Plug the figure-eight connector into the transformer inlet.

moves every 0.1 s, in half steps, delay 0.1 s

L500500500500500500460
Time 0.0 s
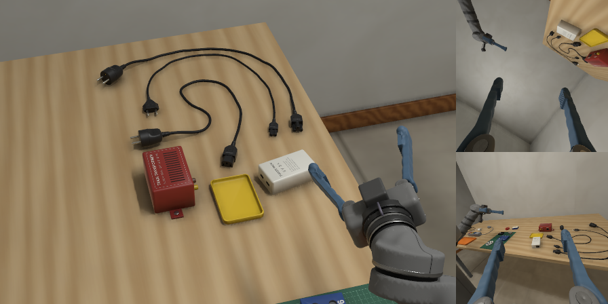C540 R593689581419510442442501582124e690738575 L541687463491511599409539487124e615728386

L497506519492502501460
L490514548480506503460
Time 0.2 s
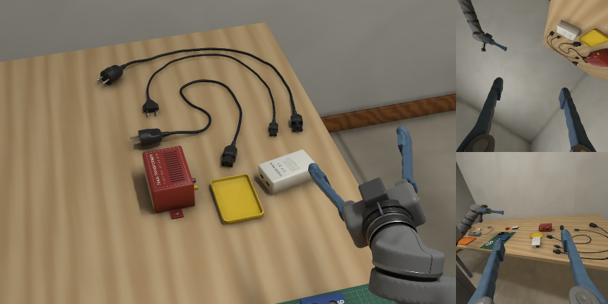C540 R593689581419510442442501582124e690738575 L541687463491511599409539487124e615728386

L483522580468510505500
L479530601459512507460
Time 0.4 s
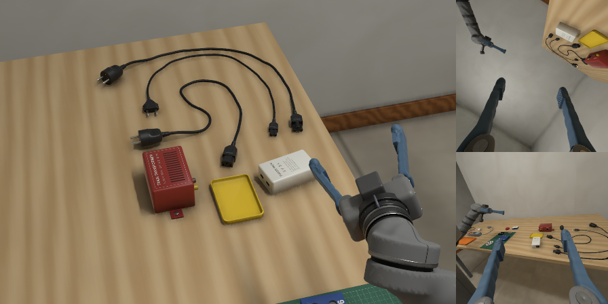C540 R593689580419510442442501582124e690738575 L540688467492516598408538487103e612727385

L477534614455512508460
L478536619451514508462
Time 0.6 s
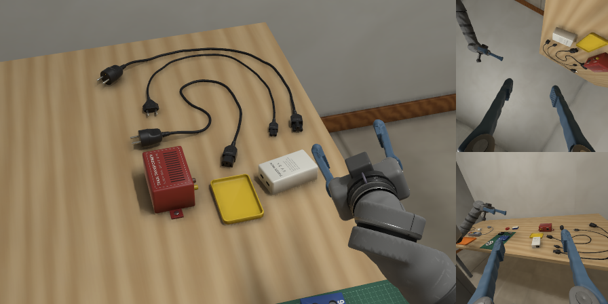C540 R593689580419510442442501582124e690738575 L539690475496526596407535486084e603724381

L478536618453512508500e300410480
L479536611455512508500e299398498
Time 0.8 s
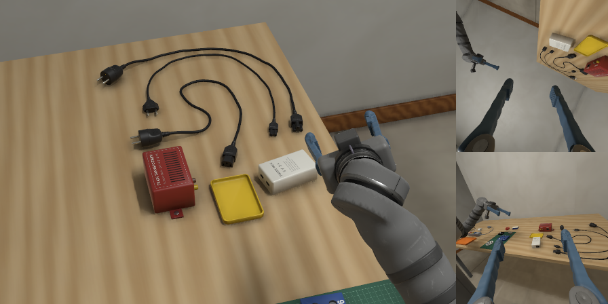C540 R593689580419510442442501582124e690738575 L537693484499539592406531486075e589719377

L479534601457510507500e310388515
L479532589461510507500e329388530
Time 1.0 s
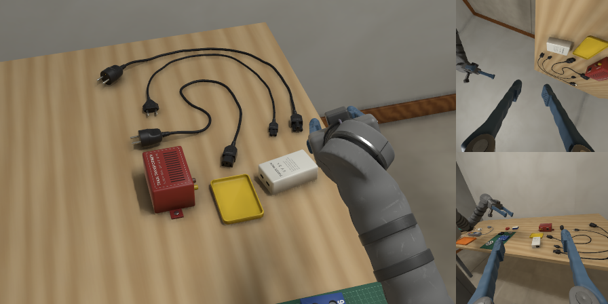C540 R593689580419510442442501582124e690738575 L535696493502549587405528486046e573712376

L479530579463508508500e350408550
L478530575467506508500
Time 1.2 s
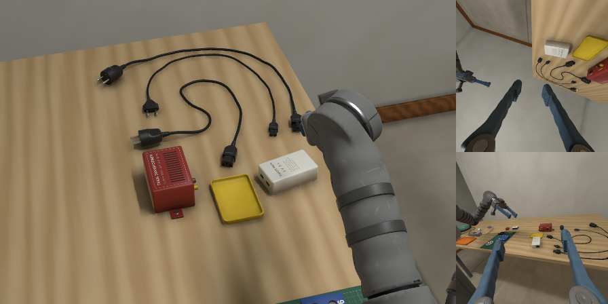C540 R593689580419510442442501582124e690738575 L534697499503556582404526486046e559703378

L479530581465508506500
L479532589463510506500
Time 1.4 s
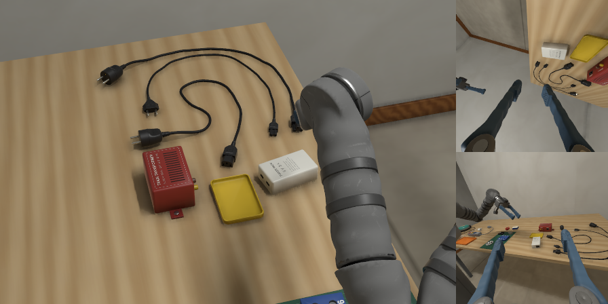C540 R593689580419510442442501582124e690738575 L532701506504566575403522486046e548697383

L477536599457512507500
L476540608453514508500
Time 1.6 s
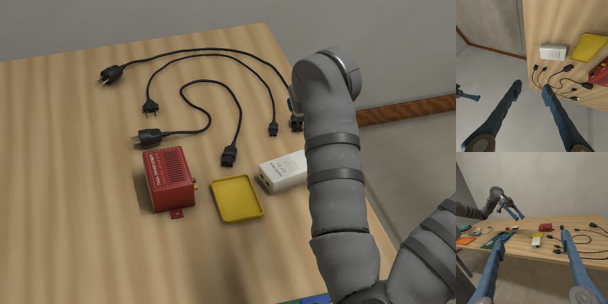C540 R593689580419510442442501582124e690738575 L530703513505573568403520486046e538696393

L475544612451514510500
L475546614449514511500
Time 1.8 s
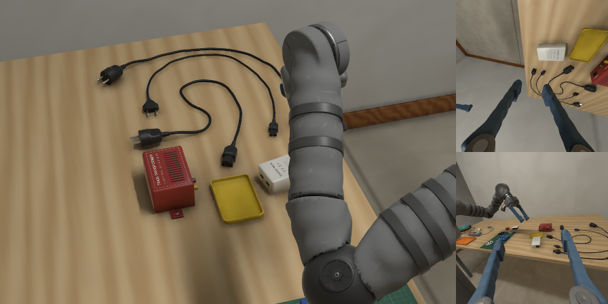C540 R593689580419510442442501582124e690738575 L528706522506581558402516488046e529694406

L475548612449514511500
L475550612449514511500
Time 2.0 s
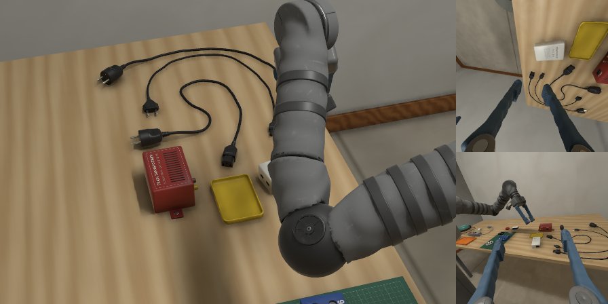C540 R593689580419510442442501582124e690738575 L526710530507588547401513490046e522689421

L474552610449514511500
L474554610451514510500
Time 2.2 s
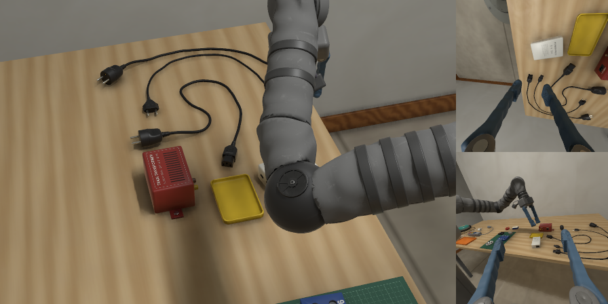C540 R593689580419510442442501582124e690738575 L524714539506594534401510493046e518684435

L474558608451514510500
L473564604451514510500
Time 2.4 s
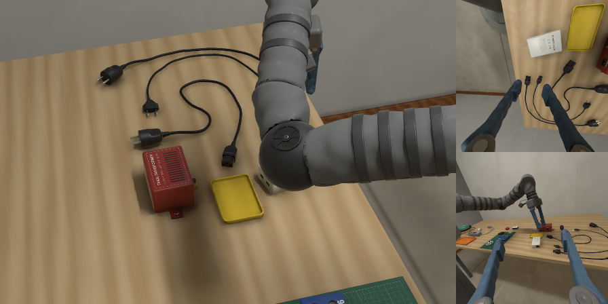C540 R593689580419510442442501582124e690738575 L522718548506598520400507496046e516678450

L475570600451514510500e556452693
L476576594453514510500
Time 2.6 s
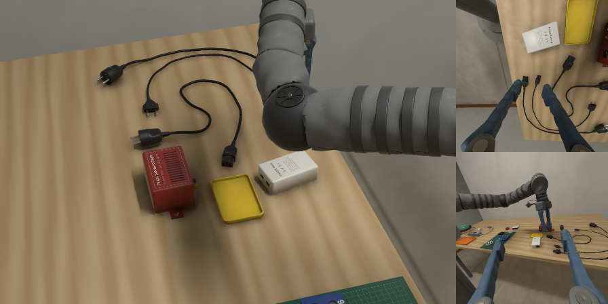C540 R593689580419510442442501582124e690738575 L520723556504600507400504499046e518672465

L477584581459512509500
L479594569465512508500
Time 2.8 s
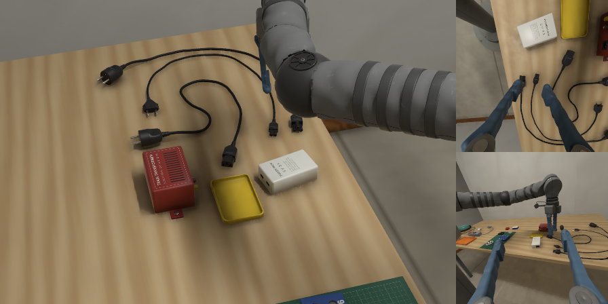C540 R593689580419510442442501582124e690738575 L518729563502600493400502502046e523669481

L484594549475508506500
L491588528
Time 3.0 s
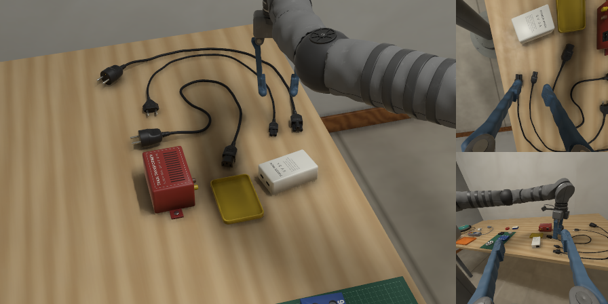C540 R593689580419510442442501582124e690738575 L516736568500599483400501505046e531668495

L496566513
L499544504
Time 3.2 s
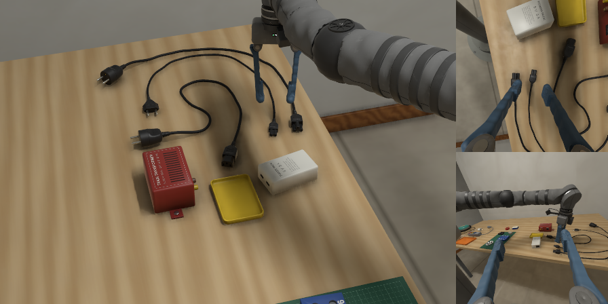C540 R593689581419510442442501582124e690738575 L515741570499598479400500506046e539669504

hold
hold
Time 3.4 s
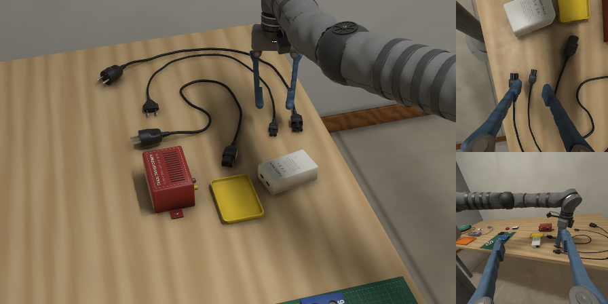C540 R593689581419510442442501582124e690738575 L515746571499598479400500506046e541671505

hold
hold
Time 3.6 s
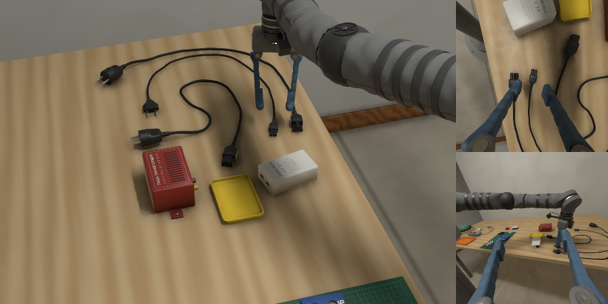C540 R593689581419510442442501582124e690738575 L515747571498598479400500506046e541672505

L500504498500500500482
L499516492
L498530486
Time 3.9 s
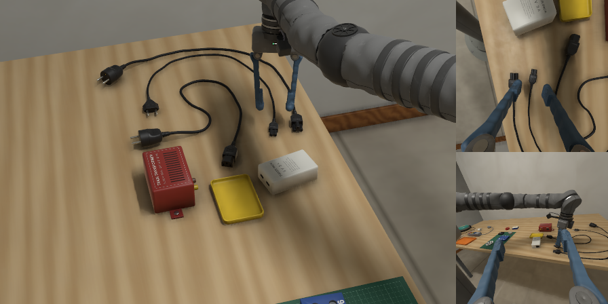C540 R593689581419510442442501582124e690738575 L515747571498598479400500506046e541672505

L498542486
L498544488
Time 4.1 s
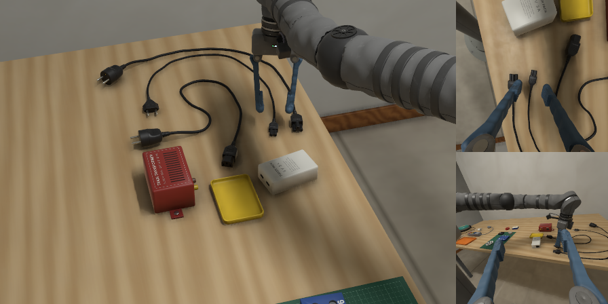C540 R593689581419510442442501582124e690738575 L515749570498598479400500506037e540673504

L499542492
L499538496
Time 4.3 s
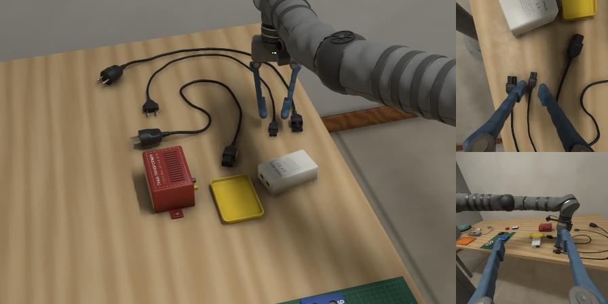C540 R593689580419510442442501582124e690738575 L515752569498598479400500506028e540675504

L500530498
L502524500
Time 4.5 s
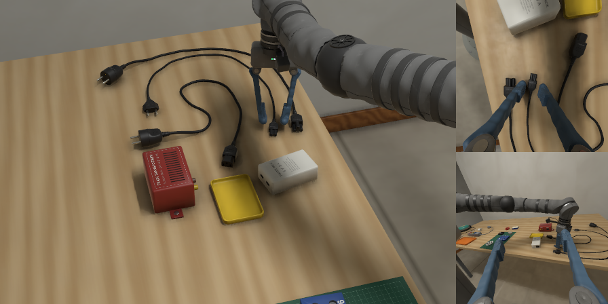C540 R593689580419510442442501582124e690738575 L514755568498598479400500506028e541677504

L500516500
hold
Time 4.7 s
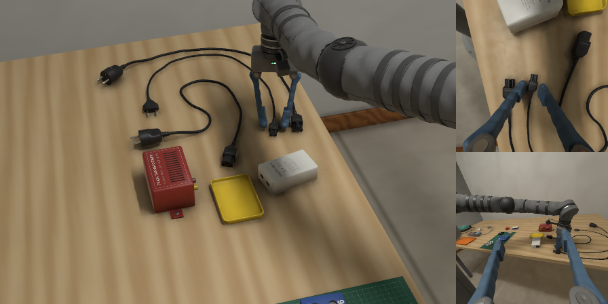C540 R593689581419510442442501582124e690738575 L515757568499598479400500506028e541678504

hold
hold
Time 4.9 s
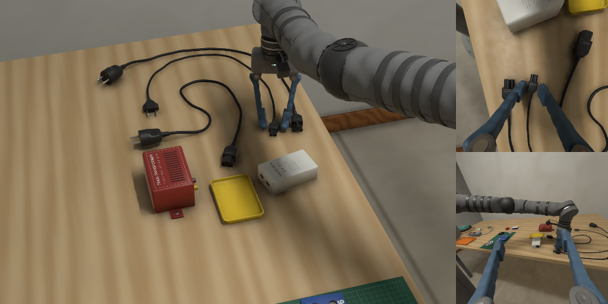C540 R593689580419510442442501582124e690738575 L514758568499598479400500506028e541678504

L500504500500500500490
L500504500500500500490
L500504500500500500490
hold
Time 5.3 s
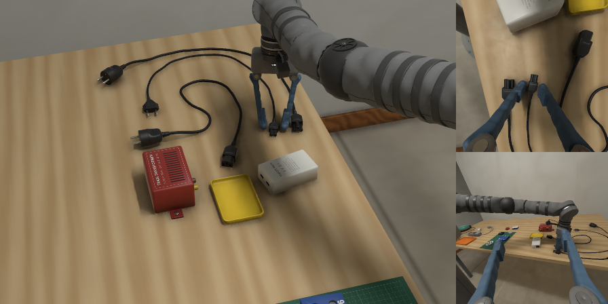C540 R593689580419510442442501582124e690738575 L514758568499598479400500506026e541678504

L500502500500500500481
hold
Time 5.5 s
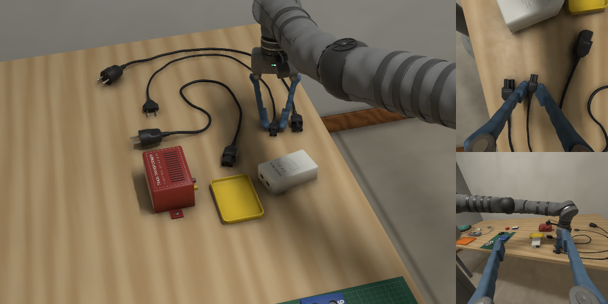C540 R593689581419510442442501582124e690738575 L514758568498598479400500506019e542678504

hold
hold
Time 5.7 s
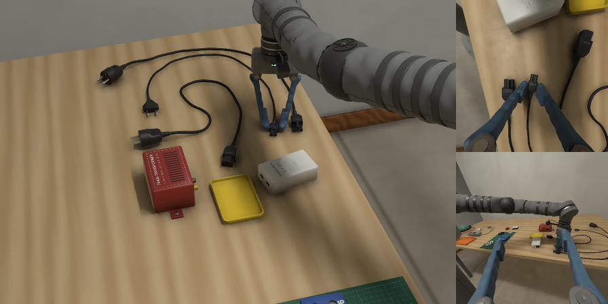C540 R593689580419510442442501582124e690738575 L515758568499598479400500506018e541678504

hold
L500492500
L500482500
L500468500
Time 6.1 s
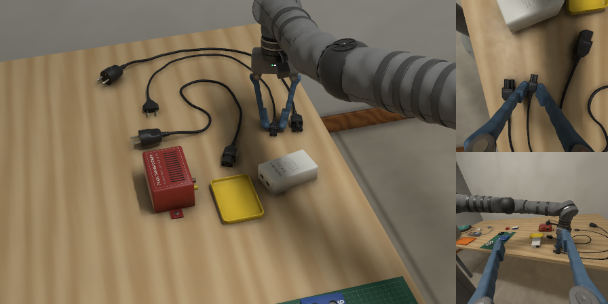C540 R593689581419510442442501582124e690738575 L515758568498598479400500506018e541678504

L500460500
L500468500
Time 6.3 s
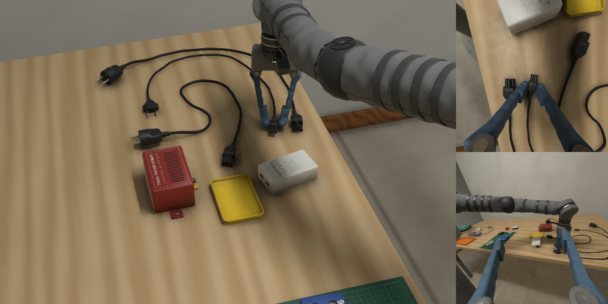C540 R593689581419510442442501582124e690738575 L515756568498598479400500506018e540677503

L500480498
hold
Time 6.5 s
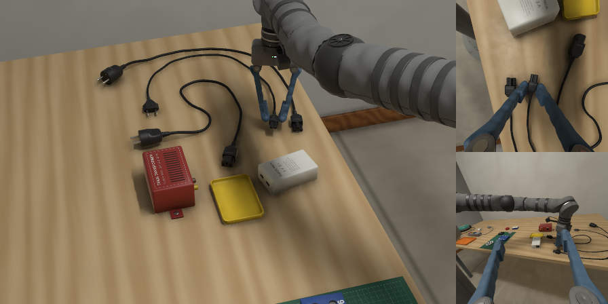C540 R593689581419510442442501582124e690738575 L515753568498598479400500506018e539675503

L500496500
hold
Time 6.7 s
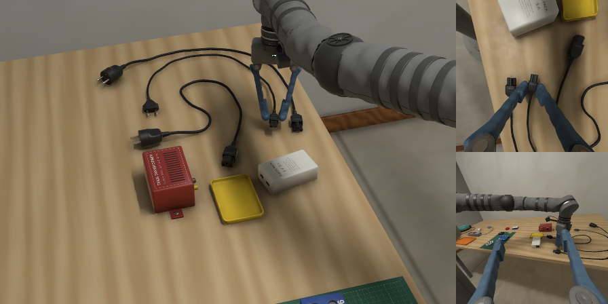C540 R593689581419510442442501582124e690738575 L514752568498598479400500506018e539675503

hold
L490492488500514500500
L479484475500528500500
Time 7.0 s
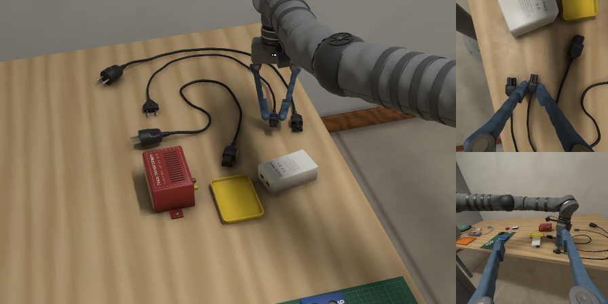C540 R593689581419510442442501582124e690738575 L515752568498598479400500506018e539675503

L469480461500542498500
L468480453500548498500
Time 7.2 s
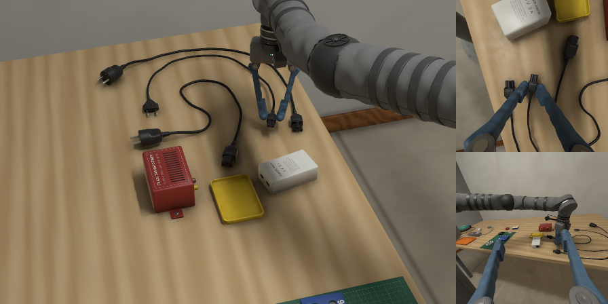C540 R593689581419510442442501582124e690738575 L513751567497598479401499512018e537674501

L465484449500550498500
L465488447498552498500
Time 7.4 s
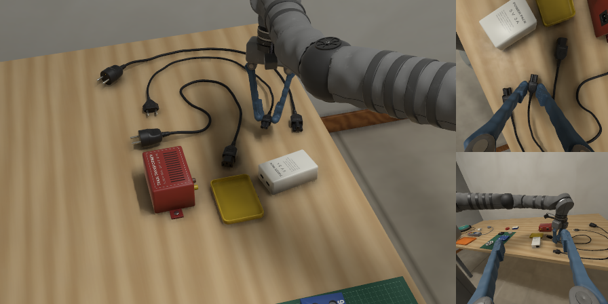C540 R593689581419510442442501582124e690738575 L510749563494598480404500527018e533673496

L464494445498552498500
L464496445498552498500
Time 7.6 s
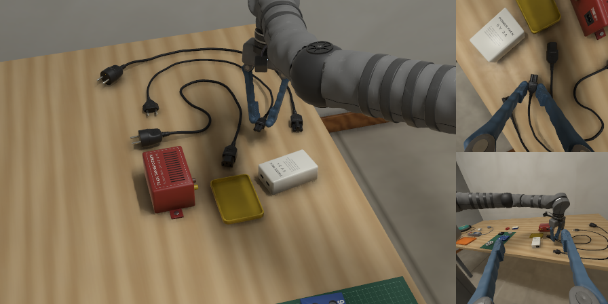C540 R593689581419510442442501582124e690738575 L508748559492598481407500537018e529671491

L462498446500550498500
L462500446500550498500
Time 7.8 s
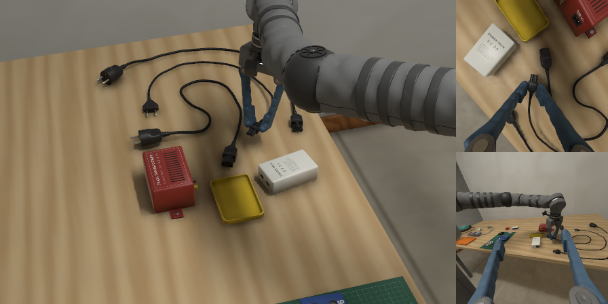C540 R593689581419510442442501582124e690738575 L505748554489598482415500553018e526670486

L463502448498550498500
L461504448498552498500
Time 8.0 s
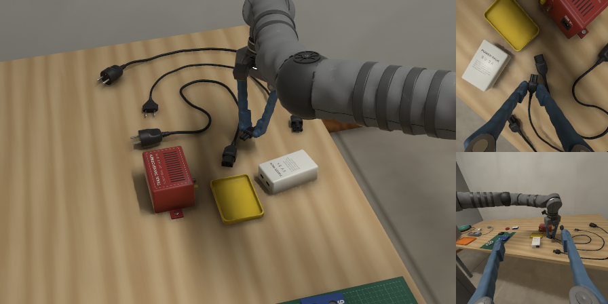C540 R593689581419510442442501582124e690738575 L502748550487598483423501564018e523669481

L461504450498552498500
L459506450500552498500
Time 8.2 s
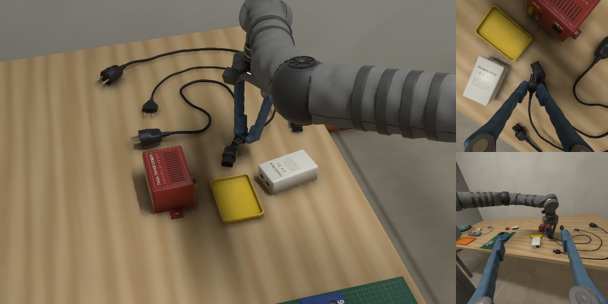C540 R593689581419510442442501582124e690738575 L499748546485598485433501574018e521668476

L457508453500552500500
L455510453500552500500
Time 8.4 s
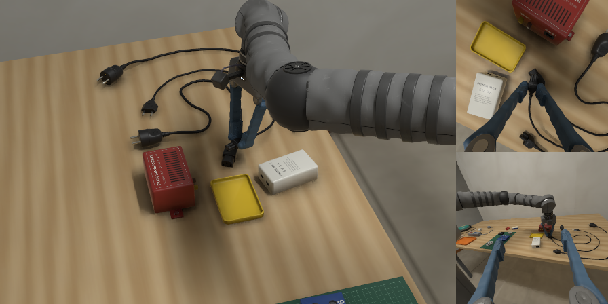C540 R593689581419510442442501582124e690738575 L496749542483598487444502583018e519668471

L454512457500550500500
L452512459500546498500
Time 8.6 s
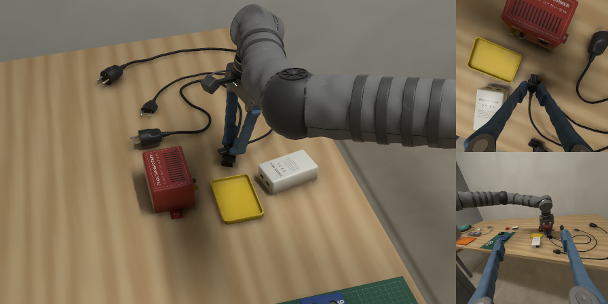C540 R593689581419510442442501582124e690738575 L492749539482598489456502590018e517667466

L456512467500532498500
L459510475500520500500
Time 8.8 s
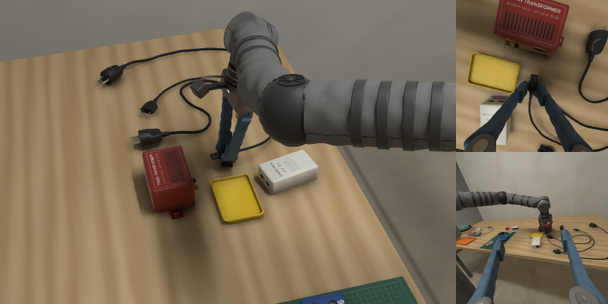C540 R593689581419510442442501582124e690738575 L489750535481598492468502595018e516667462

L471508485
hold
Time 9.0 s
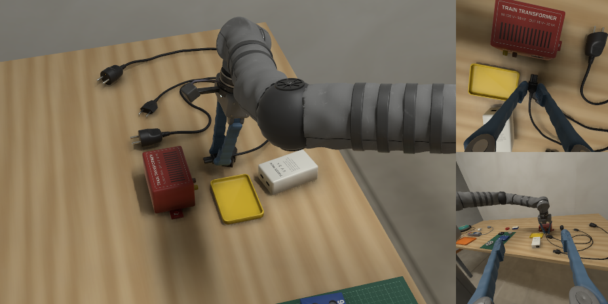C540 R593689581419510442442501582124e690738575 L485751533481598492472502596018e515667460

hold
hold
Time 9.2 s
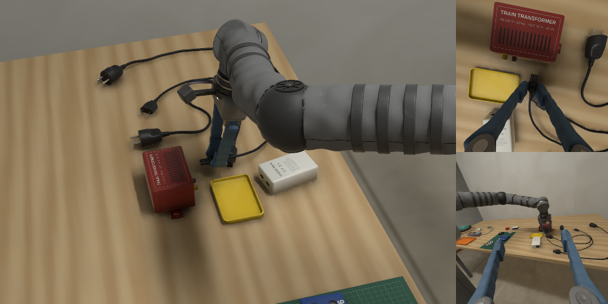C540 R593689580419510442442501582124e690738575 L484751533480598493473502596018e515667459

hold
L487500496
L475500494500498500500
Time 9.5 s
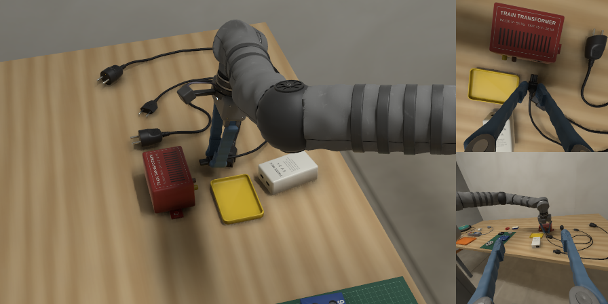C540 R593689580419510442442501582124e690738575 L484751533480598493473502596018e515667459

L468500491
L468500491
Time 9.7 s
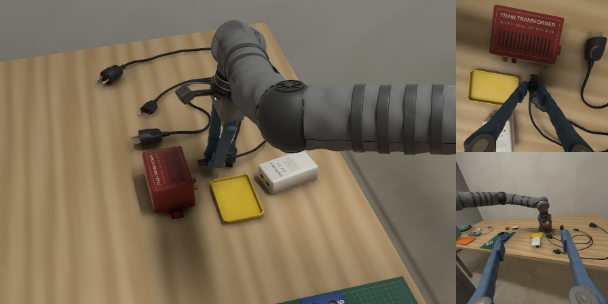C540 R593689581419510442442501582124e690738575 L483752532480598493473502596018e515667459

L474500492
L479500496
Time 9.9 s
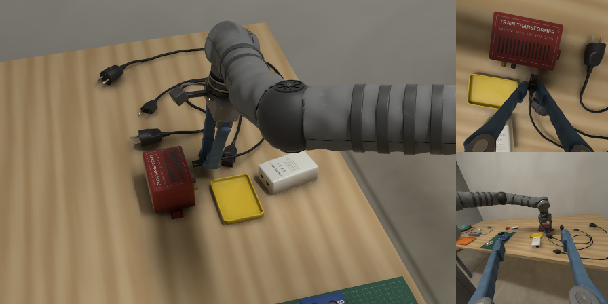C540 R593689581419510442442501582124e690738575 L480752532480598493473502596018e515667459

L483500497
L487500498
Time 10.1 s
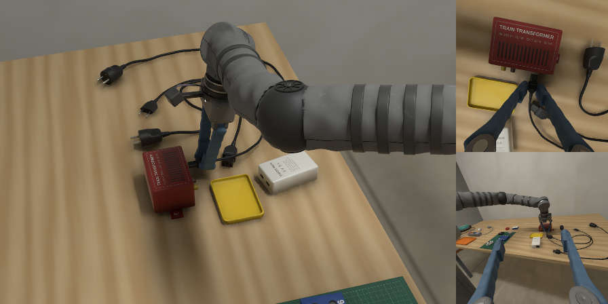C540 R593689581419510442442501582124e690738575 L478752531480598493472502596018e515667459

L491500497
L491500497
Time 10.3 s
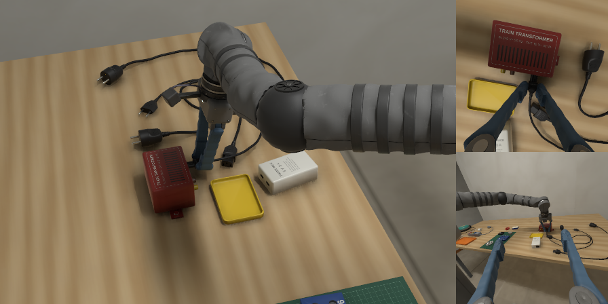C540 R593689581419510442442501582124e690738575 L477752531480598492472502596018e515667459

hold
hold
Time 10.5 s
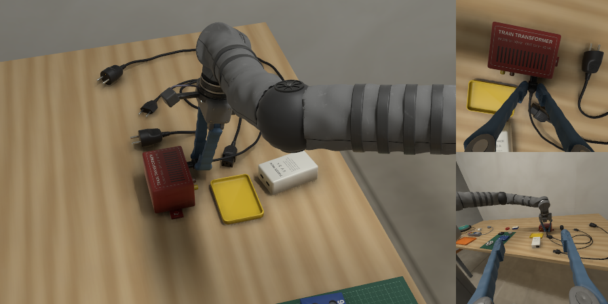C540 R593689581419510442442501582124e690738575 L477752531480598493473502596018e515667459

hold
L493500497
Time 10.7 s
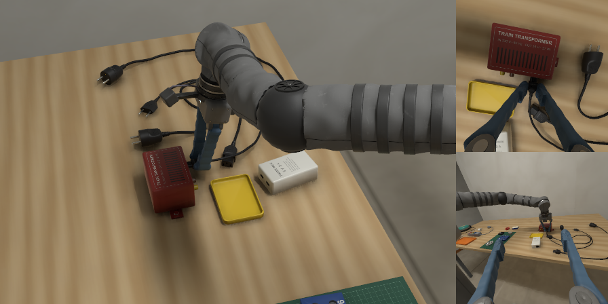C540 R593689581419510442442501582124e690738575 L476752531480598493473502596018e515667459

L487500496
L481500493
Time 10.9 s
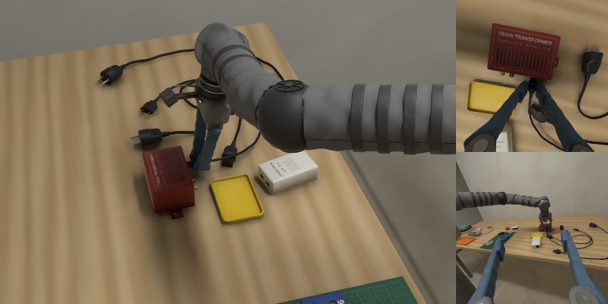C540 R593689581419510442442501582124e690738575 L476752531480598493473502596018e515667459

L476500492
L472500493
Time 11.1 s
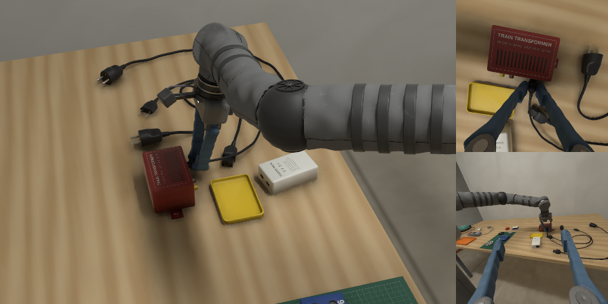C540 R593689581419510442442501582124e690738575 L475751531481598493473502596018e515667459

L472500491
L472500491
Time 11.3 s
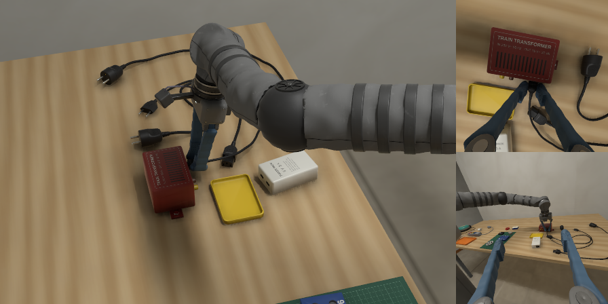C540 R593689581419510442442501582124e690738575 L474751530481598493473502596018e515667460

L474500492
L485500494
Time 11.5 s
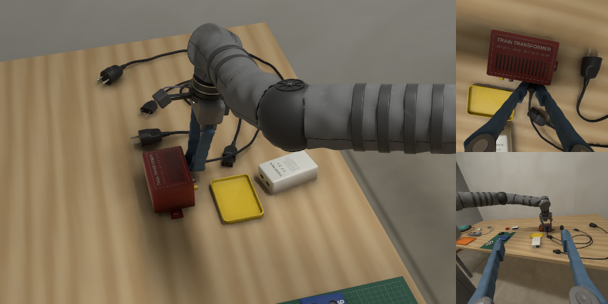C540 R593689581419510442442501582124e690738575 L473751530481598493473502596018e516667460

L496500499
L500500500
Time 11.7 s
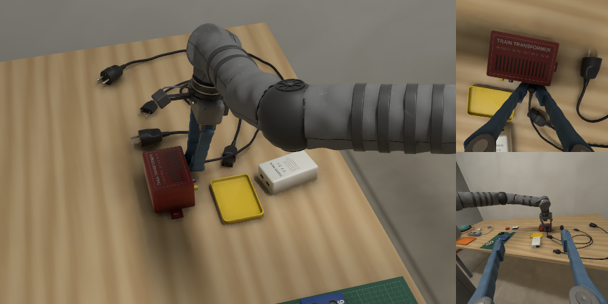C540 R593689581419510442442501582124e690738575 L473751530481598493473502596018e516667460

L504500499
hold
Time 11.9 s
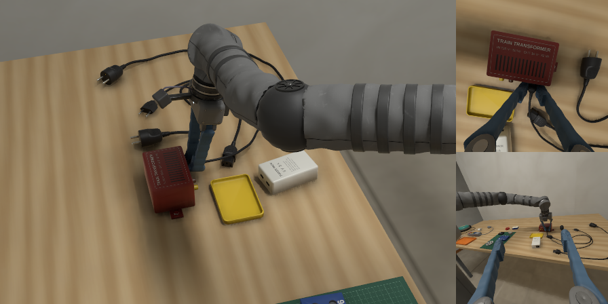C540 R593689580419510442442501582124e690738575 L473751530481598493473502596018e515667460

hold
hold
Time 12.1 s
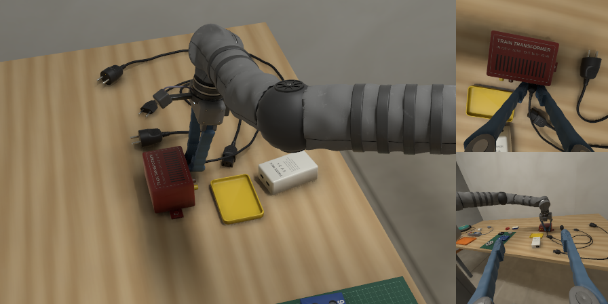C540 R593689581419510442442501582124e690738575 L473752530480598493473501596018e515667459

hold
L502500500
L500500500498500500518
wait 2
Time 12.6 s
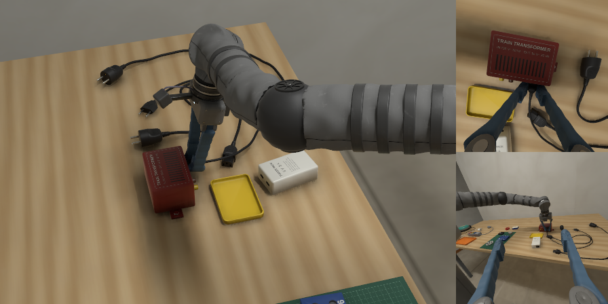C540 R593689581419510442442501582124e690738575 L473752530480598493473502596018e515667459

hold
L500500500
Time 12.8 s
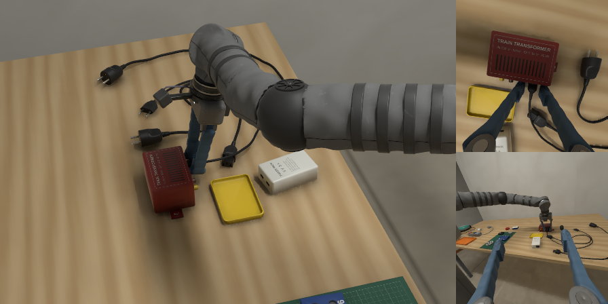C540 R593689581419510442442501582124e690738575 L473752530480598492473502596036e516667460

hold
L500496500
L504482499
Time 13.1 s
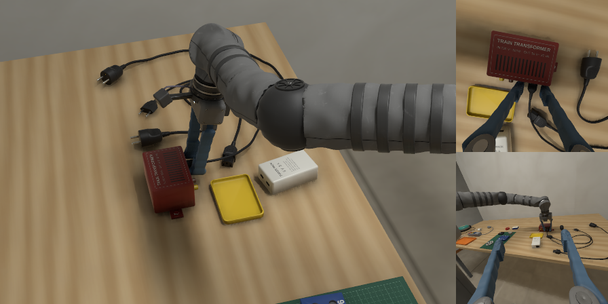C540 R593689581419510442442501582124e690738575 L473752530480598492473502596036e516667460

L510460500
L520432501505500505500e491466471
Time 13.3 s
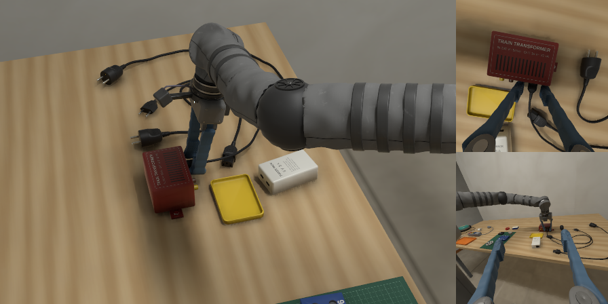C540 R593689581419510442442501582124e690738575 L473751530480598492473502596036e515667460

L533408502508500511524e488454455
L549394502513500518500e488448439
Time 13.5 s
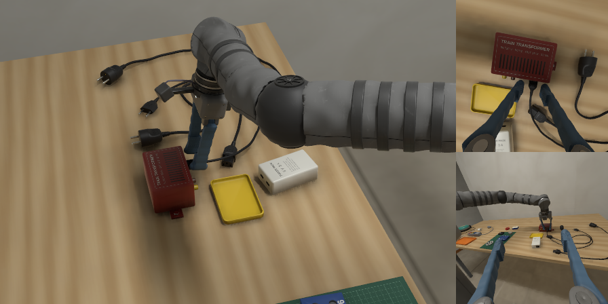C540 R593689581419510442442501582124e690738575 L475747530479598493473502596036e515664458

L559388502516500524500e489444435
L563402501519498525500
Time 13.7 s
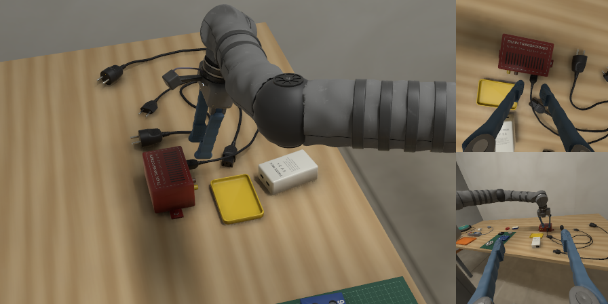C540 R593689580419510442442501582124e690738575 L478739530475597496473497596036e514660454

L557420500516498522500
L538448499511500514500
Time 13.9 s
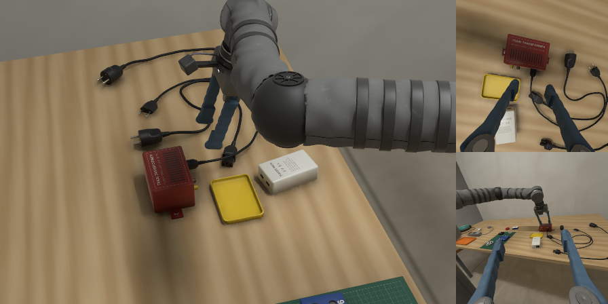C540 R593689581419510442442501582124e690738575 L483730531468595500473491596060e513656449

L520472501505500507500
hold
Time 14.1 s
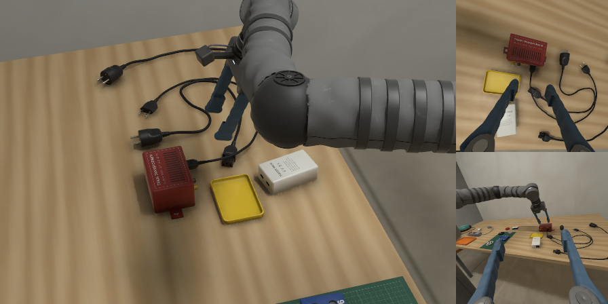C540 R593689581419510442442501582124e690738575 L487725531463593504474486595060e513654446

hold
L502500500
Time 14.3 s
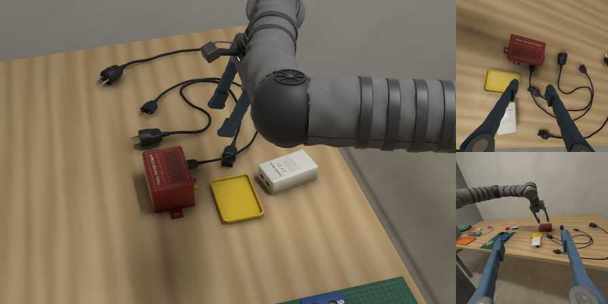C540 R593689580419510442442501582124e690738575 L487724531462592505474484595060e513653445

hold
hold
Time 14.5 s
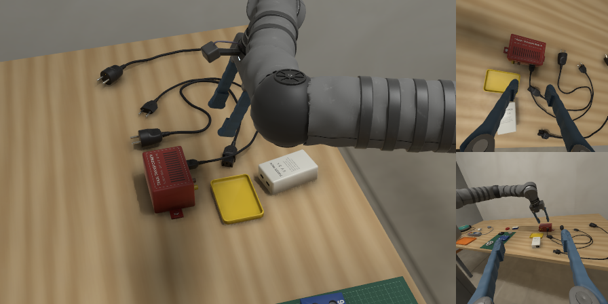C540 R593689580419510442442501582124e690738575 L488724531462592505474484595060e513653445

hold
hold
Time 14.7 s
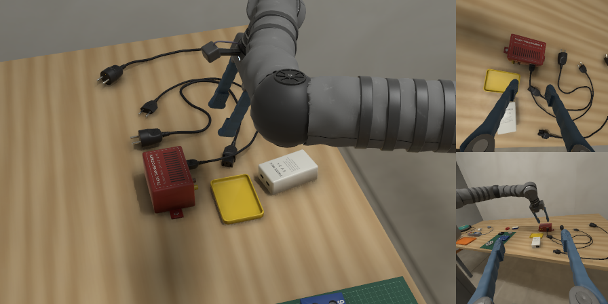C540 R593689580419510442442501582124e690738575 L488724531462592505474485595060e513653445

hold
hold
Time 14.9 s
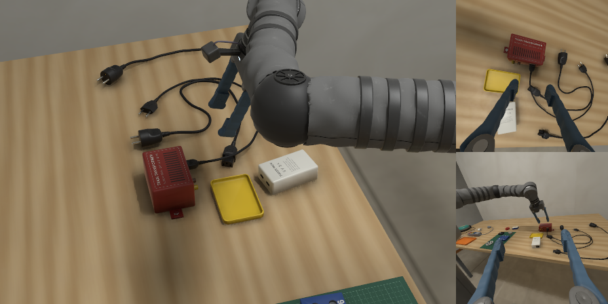C540 R593689580419510442442501582124e690738575 L488724531462592505474485595060e513653445

hold
hold
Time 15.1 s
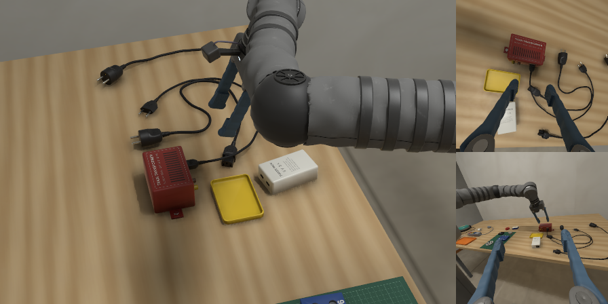C540 R593689580419510442442501582124e690738575 L488724531462592505474485595060e513653445

done
